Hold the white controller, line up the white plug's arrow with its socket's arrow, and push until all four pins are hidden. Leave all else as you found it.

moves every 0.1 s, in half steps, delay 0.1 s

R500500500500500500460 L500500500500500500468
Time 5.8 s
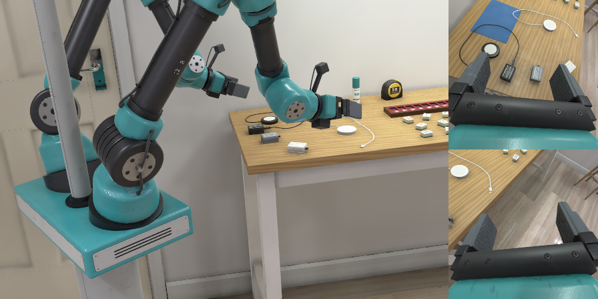C522 R564632616576541551564468430094 L500635701586541529532500405094

R508504509493504501460 L506502495504502505500
R519508526480508501460 L514506488509504514500
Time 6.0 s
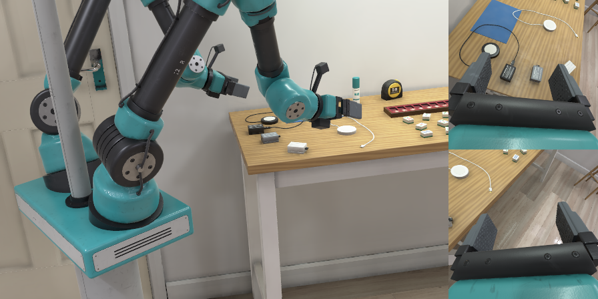C522 R564632616576542549563466430084 L501635701586542529531502405081

R529514544473512505460 L520508483512506521500
R533516556472514510461 L523510481512508524500
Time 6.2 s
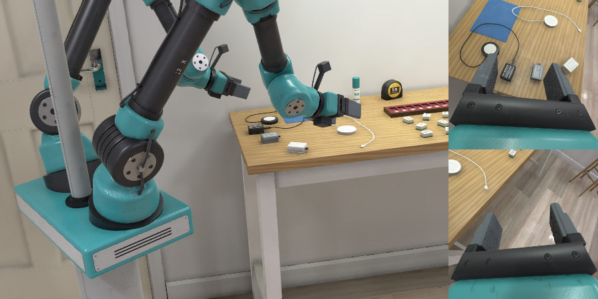C522 R566633619577546544562462431071 L502636700584545530530507405068

R535520564476514515500 L526512478511508525500
R538522567481514518500 L528512477509510524500
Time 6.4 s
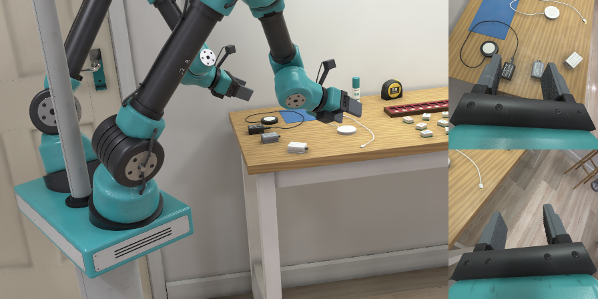C522 R571636628577555533559457432048 L505638697580553529525515404062

R541524570485514520500 L529512473505512522500
R539526572487514522500 L531514472501516520500
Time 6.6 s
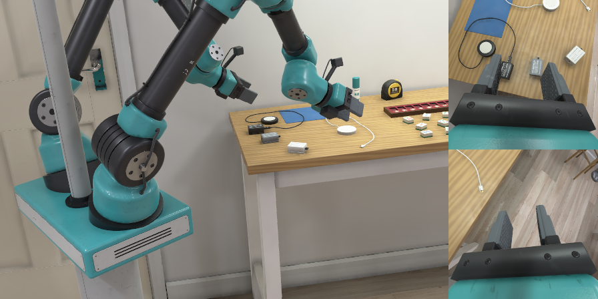C522 R575638633575560527559457431036 L508639695577557528521519404062

R537530573490514522500 L532516470500518521500
R538534570489514525500 L534518469498518520500
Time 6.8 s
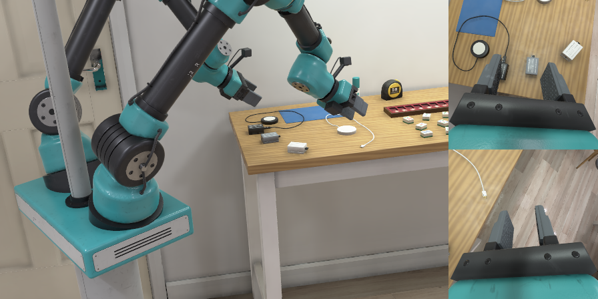C522 R580642644570569518558459430036 L512641690573565523511521403062

R535536564488514526500 L537520466494522518500
R532536557486514527500 L539522465490524513500
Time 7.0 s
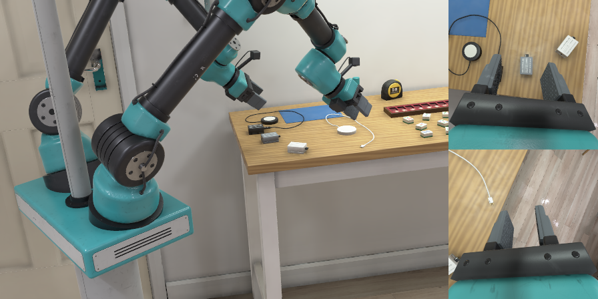C522 R584645651564576511558462428036 L516643687570570516503520402062

R525538549486512530500 L539522465488526510500
R521536540487510532500 L536524465488526507500
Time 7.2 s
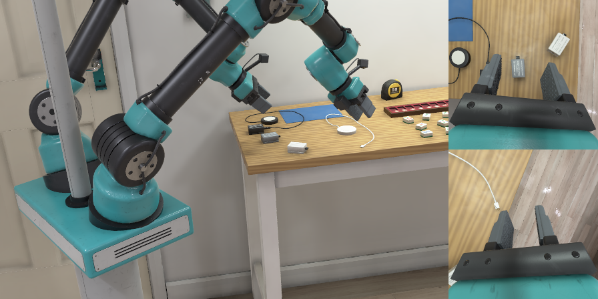C522 R587649656556583504558464427036 L520646682568573507493516402062

R514532533490506532500 L536524468487526503500
R510528528493504532500 L534522469484524500500
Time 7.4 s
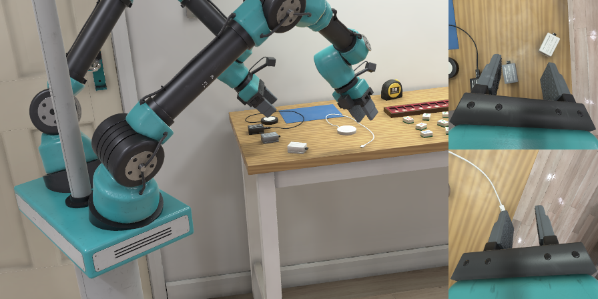C522 R589653660546589499560468427036 L524648679567574497483512402062

R508528525496502532500 L534524469483524496500
R505530522497502534500 L537526469484524490500
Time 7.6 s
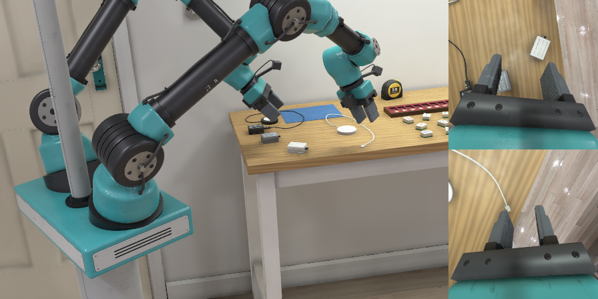C522 R590655663535594497563474427036 L527651675566574487474506404062

R504530520500500537500 L541526471484524484500
R503528519502498537500 L538526474486522480500
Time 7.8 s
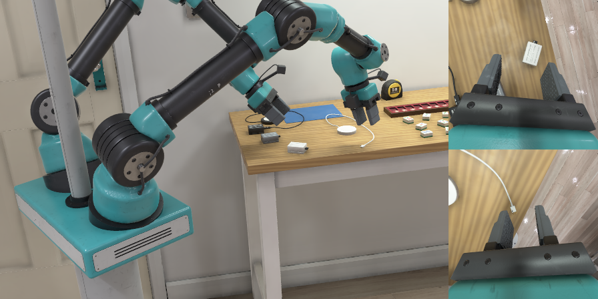C522 R590659665521598496566483427036 L532654672569569477466502406062

R502524512504496533500 L529526476486518480500
R499520511506496529500 L526522484489512481500
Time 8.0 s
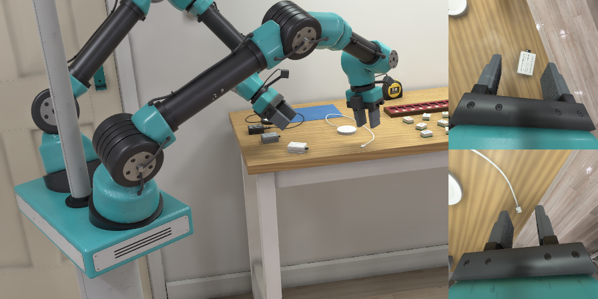C522 R590661667511599497568490427036 L535656669571564471461501408062

R499514506505498519500 L517516489494508487500
R500508503
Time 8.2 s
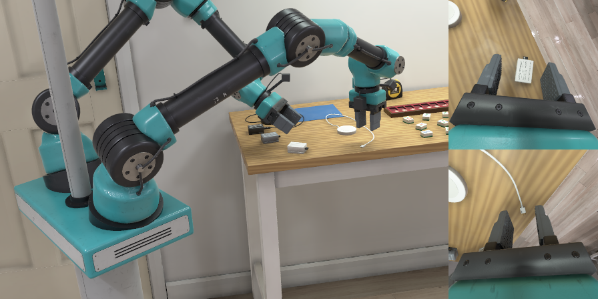C522 R590663668500600500570500428036 L538658668574558465457500410062

hold
hold
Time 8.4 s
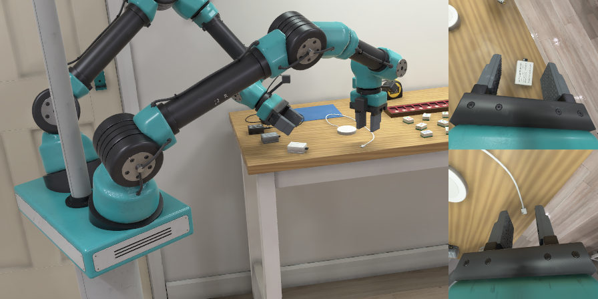C522 R590663668500600500570500428036 L538658667574558465457501410062

R500502500 L502504499
R497520500500498500500 L508520491
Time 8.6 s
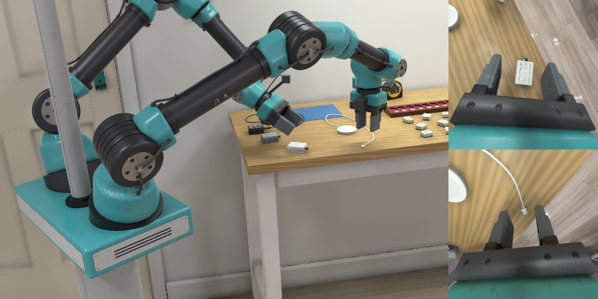C522 R590663668500600500570500428036 L538659667574558465457500410062

R493538498 L516538482
R492548496 L517548480
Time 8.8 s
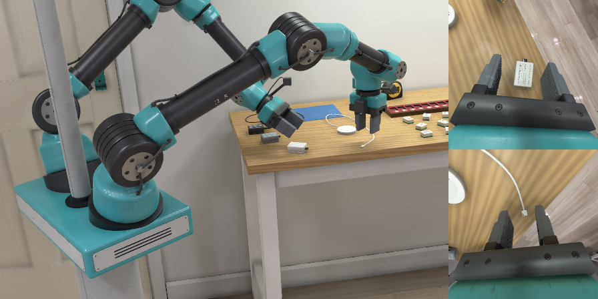C522 R590666668500600500570500429036 L539661666574558465457500410062

R495544497 L513548484
R499536498 L508540491499498498500
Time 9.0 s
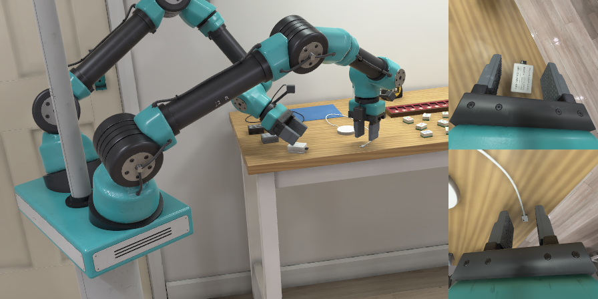C522 R589671667500600500570500429036 L541667664574558465457500410062

R499526498 L506532495
R499516498 L502518499
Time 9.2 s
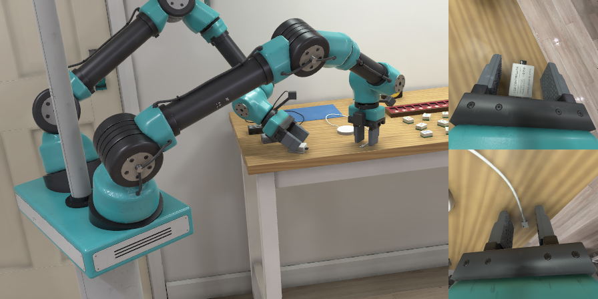C522 R589675667500600500570500429036 L541671663574557465457500410062

L500506500
L500500500
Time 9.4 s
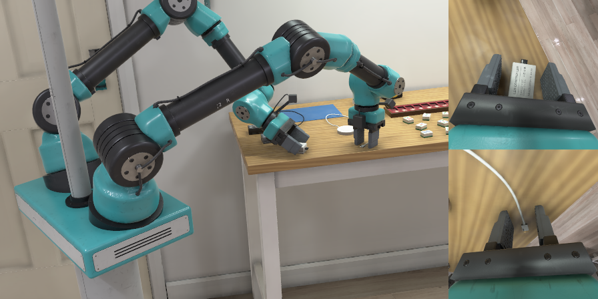C522 R589676667500600500570500429036 L541672663574557465457500410062

hold
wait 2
R501502502500500500464 L500500500500500500460
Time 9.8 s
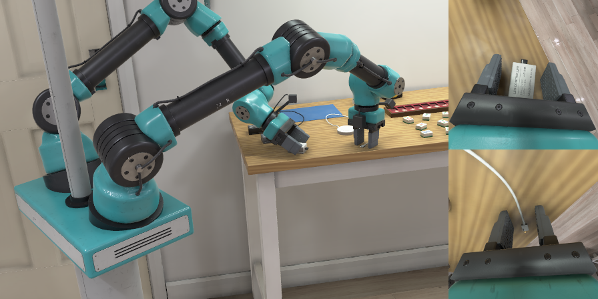C522 R589676667500600500570500429036 L542672663574557465457500410062

L500500500500500500460
L500500500500500500460
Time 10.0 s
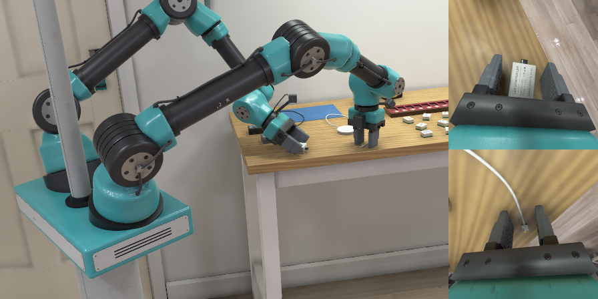C522 R589676667500600500570500429028 L542672663574557465457500410051

L500500500500500500460
L500500500500500500462
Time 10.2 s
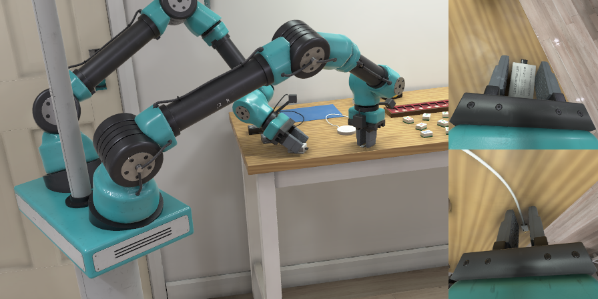C522 R589676667500600500570500429015 L542672663574557465457500410038

hold
hold
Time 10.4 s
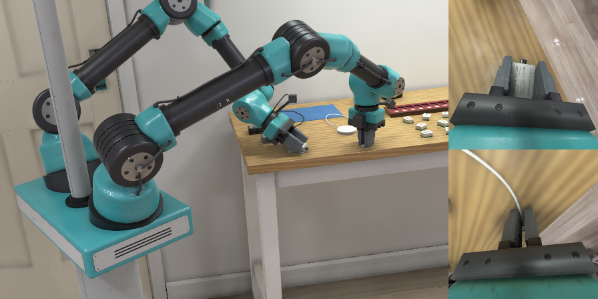C522 R589676667500600500570500429009 L541672663574557465457500410034

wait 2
R497494500500508500500 L504494502
R494486499500520500500 L509486505
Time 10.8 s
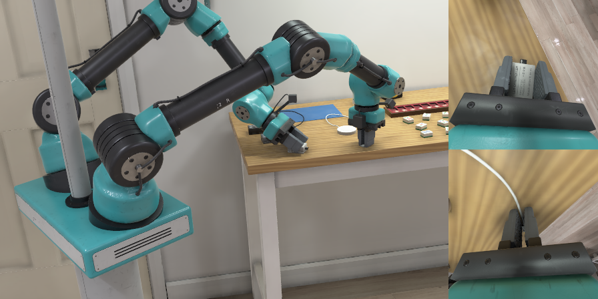C522 R589676667500600500570500429009 L541672663574557465457500410034

R493482501500528500500 L514482507
R492484499498532501500 L515484508
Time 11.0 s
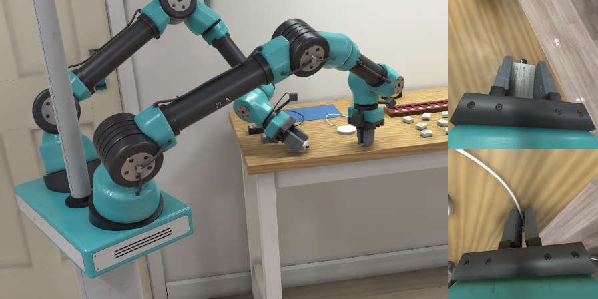C522 R588674667500600500565500424009 L542671663574557465457500410034

R492486499500536500500 L517486512500498500500
R492488499500536500500 L523486512
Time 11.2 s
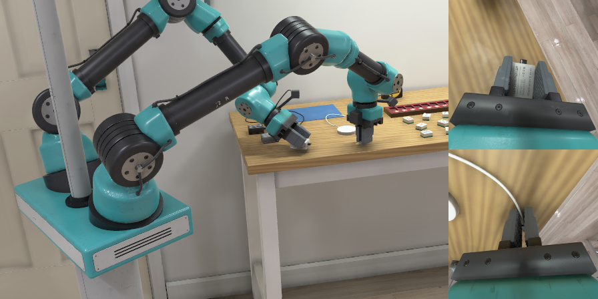C522 R587672667500600500553500415009 L545669664574557465457500410034

R489492499500536500500 L527490514500498500500
R489494499500536500500 L528494515
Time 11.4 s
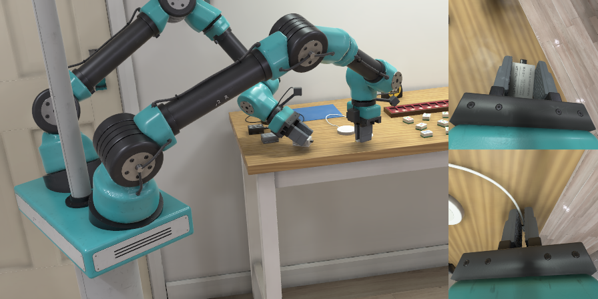C522 R586671667500600500540500409009 L547667666575557465458500409034

R489496499500536500500 L528498515501498502500
R486498499498536501500 L527500514
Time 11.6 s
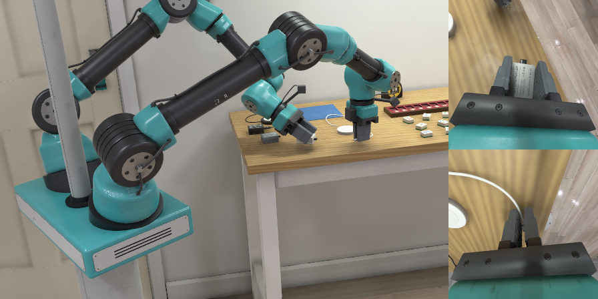C522 R585671667500600500527500404009 L550667668575557466458500409034

R486498499499536498500 L526504515500498500500
R486500499499536498500 L523506515
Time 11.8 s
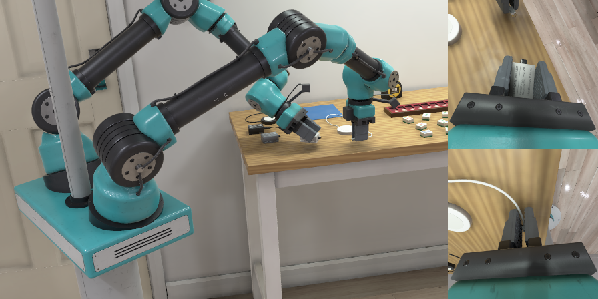C522 R583671667500600500514500401009 L553667669575557466459500409034

R484504500500536500500 L520508512500498500500
R483506501500536500500 L519510510
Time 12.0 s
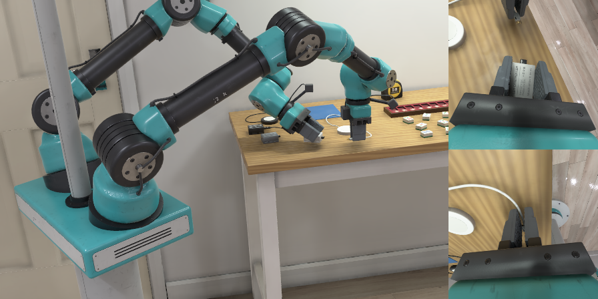C522 R582671667500600500500500400009 L556668670575557467459500409034

R481506503500536500500 L518510509500498500500
R481506503500534500500 L514510507
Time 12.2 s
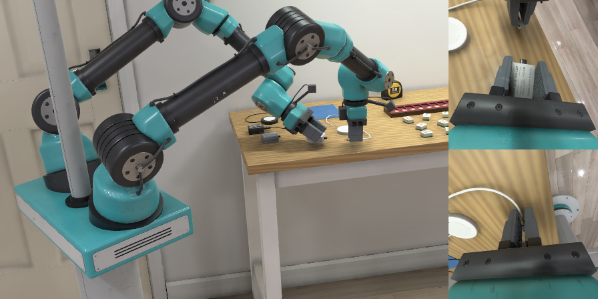C522 R580671667500600500490500401009 L557669671575557467460500408034

R484506503500530500500 L511510507
R487506503500526500500 L508512506500498500500
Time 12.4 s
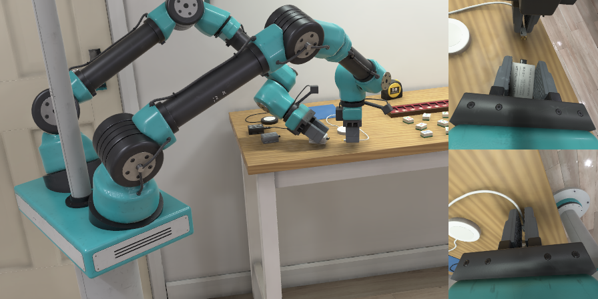C522 R578672667500600500474500403009 L559670672575557467460500408034

R485506504500520500500 L507512505
R484506503500512500500 L504510502
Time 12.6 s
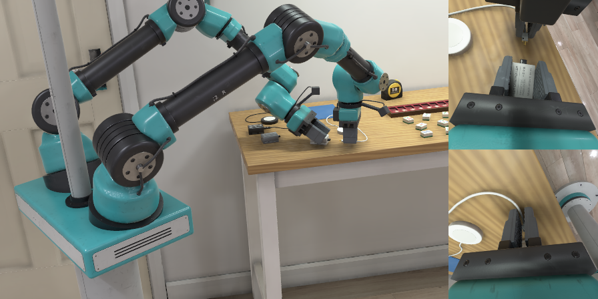C522 R577673668500600500465500406009 L560672673575557468461500408034

R490504503500506500500
R497502503 L500502500
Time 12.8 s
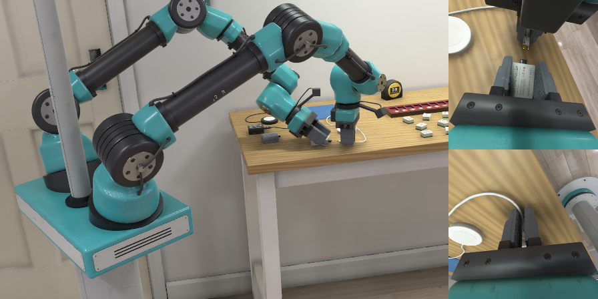C522 R575674668500600500461500408009 L560672673576557468461500408034

hold
hold
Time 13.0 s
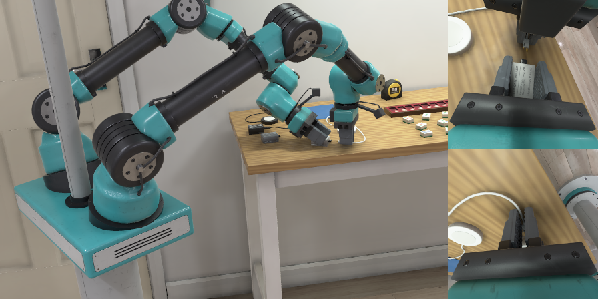C522 R575674668500600500461500408009 L560672673576557468461500408034

R494500502498500501500
R490500506
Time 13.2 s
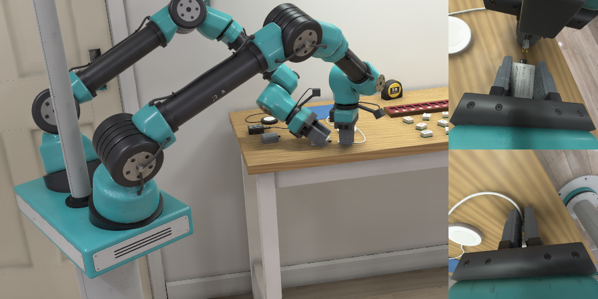C522 R574674668500600500461500408009 L560672673576557468461500408034

R488500507
R491500505
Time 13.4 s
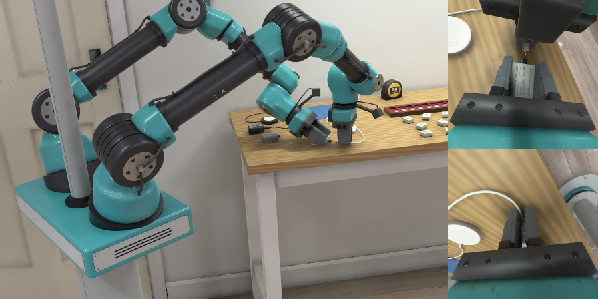C522 R573674669500600500461499408009 L560672673576557468461500408034

hold
hold
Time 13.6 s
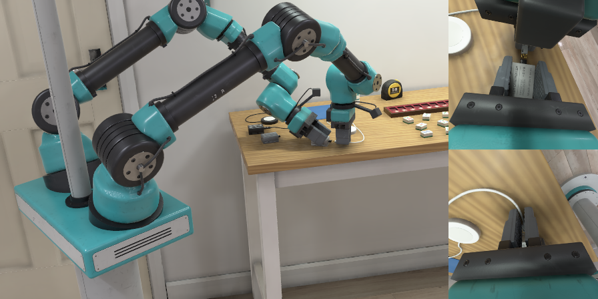C522 R572674670500600500461500408009 L560672673576557468461500408034

hold
R498502501
R496502501
R494500502499500498500
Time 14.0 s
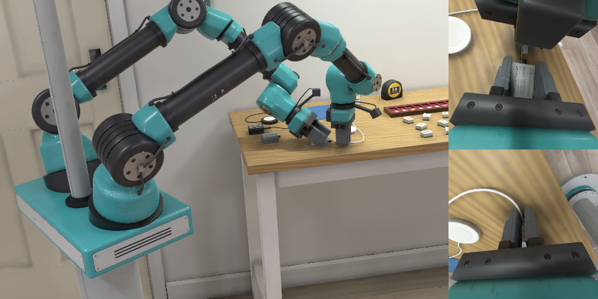C522 R572674670500600500461500408009 L560672673576557468461500408034

R494498502
R493500504
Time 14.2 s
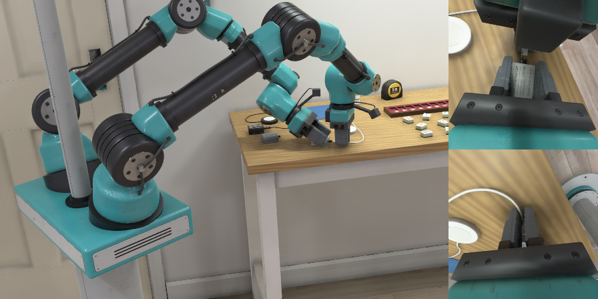C522 R572674670500600499461499408009 L560672673576557468461500408034

R488500505 L502502499
R487500506
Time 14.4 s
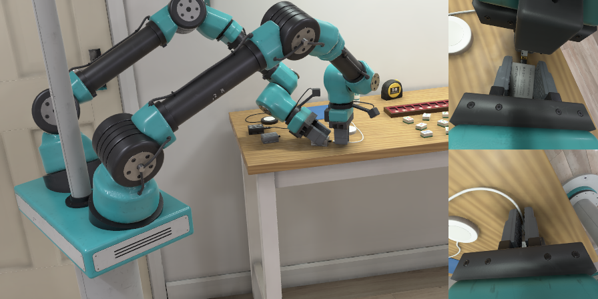C522 R571674670501600499461499408009 L560672673576557468461500408034

R484502506
R482502507
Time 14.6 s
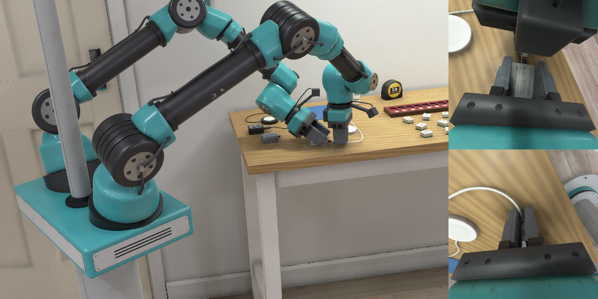C522 R570674670502600499461500408009 L560672673575557468461500408034

R482502507
R485502507
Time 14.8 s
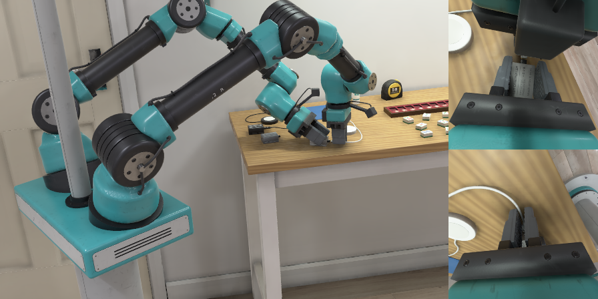C522 R569674671502600499461500408009 L560672673575558468461500408034

hold
R494502502
R502502499
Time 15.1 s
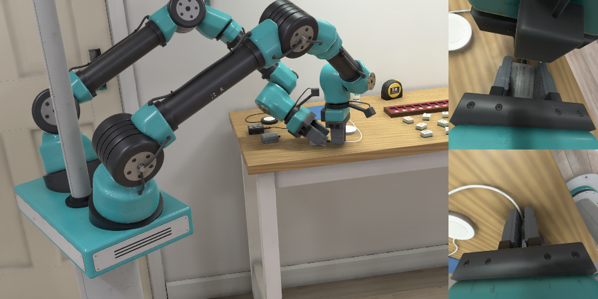C522 R569674671502600499461500408009 L559672673575558468461500408034

R506502498
R507500496
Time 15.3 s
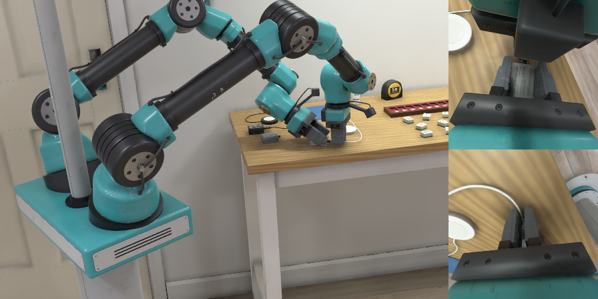C522 R570674671501600499461500408009 L560672673575557468461500408034

R506500498
hold
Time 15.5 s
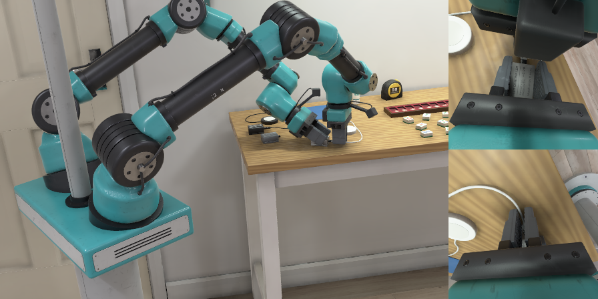C522 R570674670500600499461499408009 L560672673576557468461500408034

hold
R502500499500500500517 L500502500500500500516
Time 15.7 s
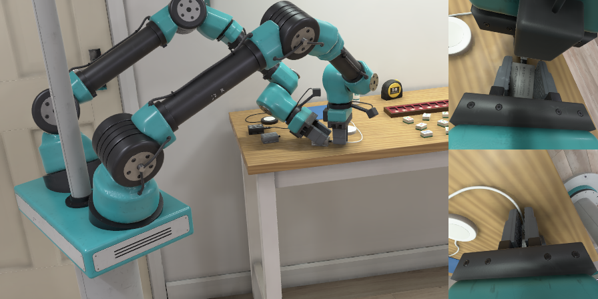C522 R570674670500600499461499408009 L561672673576557468461500408034

hold
hold
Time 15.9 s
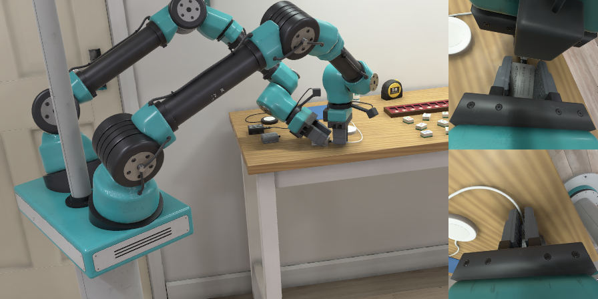C522 R570674670500600499461499408016 L561673673576557468461500408043

hold
hold
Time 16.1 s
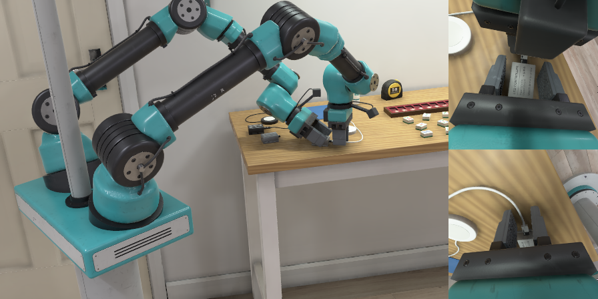C522 R570674670500600499461499408026 L561673673576557468461500408050

hold
R510472497 L485470504
R522442492 L472440510
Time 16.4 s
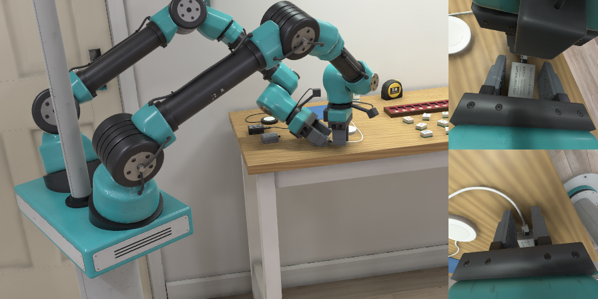C522 R571673670500600499461499408026 L560672673576557468461500408050

R534424487 L459424516
R541426484 L450426521
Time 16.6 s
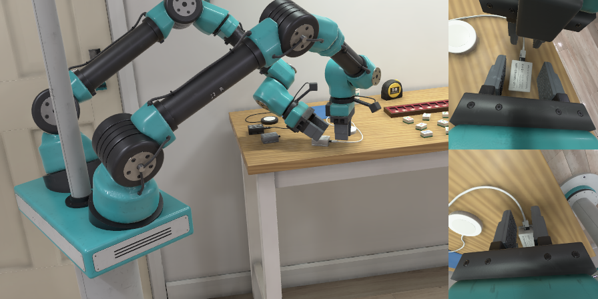C522 R574666669500600499461499408026 L557664674576557468461500408050

R543428483 L450430521
R535444486 L459444516
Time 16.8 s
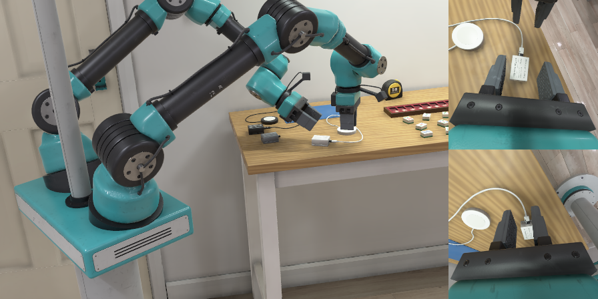C522 R578657667500600499461499408026 L551656677576557468461500408050

R519468492 L476468509
R506490498
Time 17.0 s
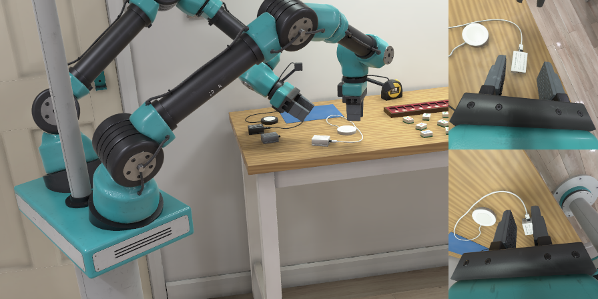C522 R582652666500600499461499408026 L547650679576557468461500408050

hold
hold
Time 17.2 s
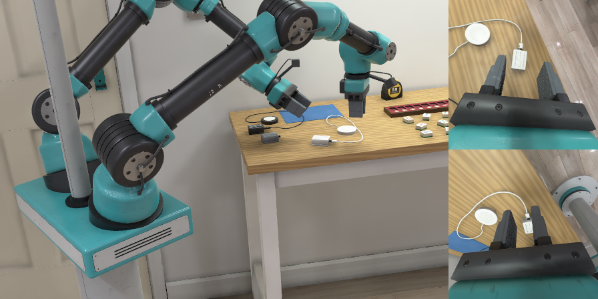C522 R582651665500600499461499408026 L547650679576557468461500408050

hold
hold
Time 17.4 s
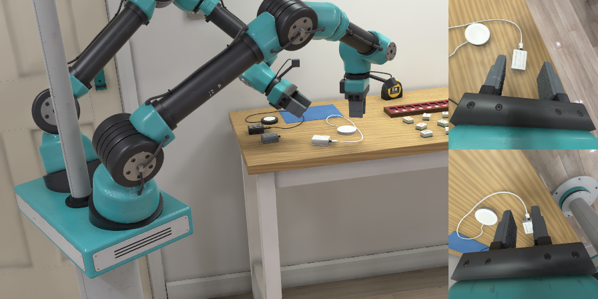C522 R582651665500600499461499408026 L547650679576557468461500408050

hold
hold
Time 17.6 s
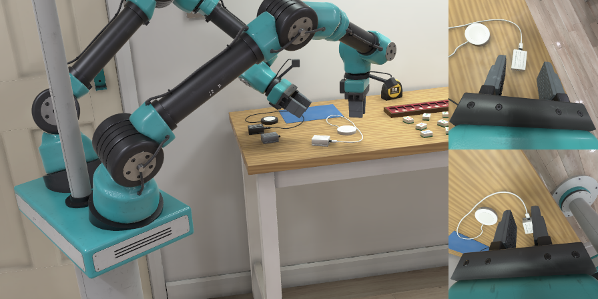C522 R582651665500600499461499408026 L547650679576557468461500408050

hold
hold
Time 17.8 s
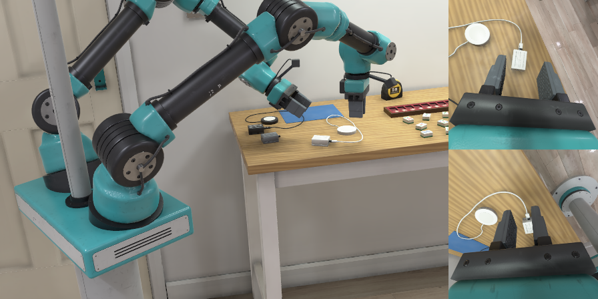C522 R582651665500600499461499408026 L547650679576557468461500408050

hold
hold
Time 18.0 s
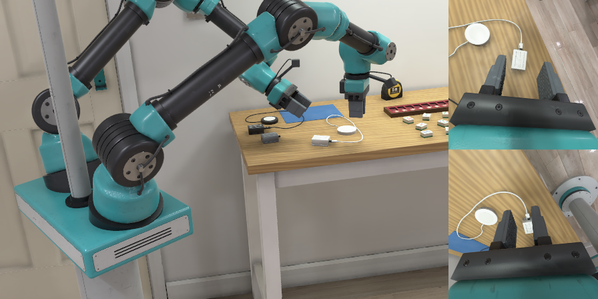C522 R582651665500600499461499408026 L547650679576557468461500408050

done
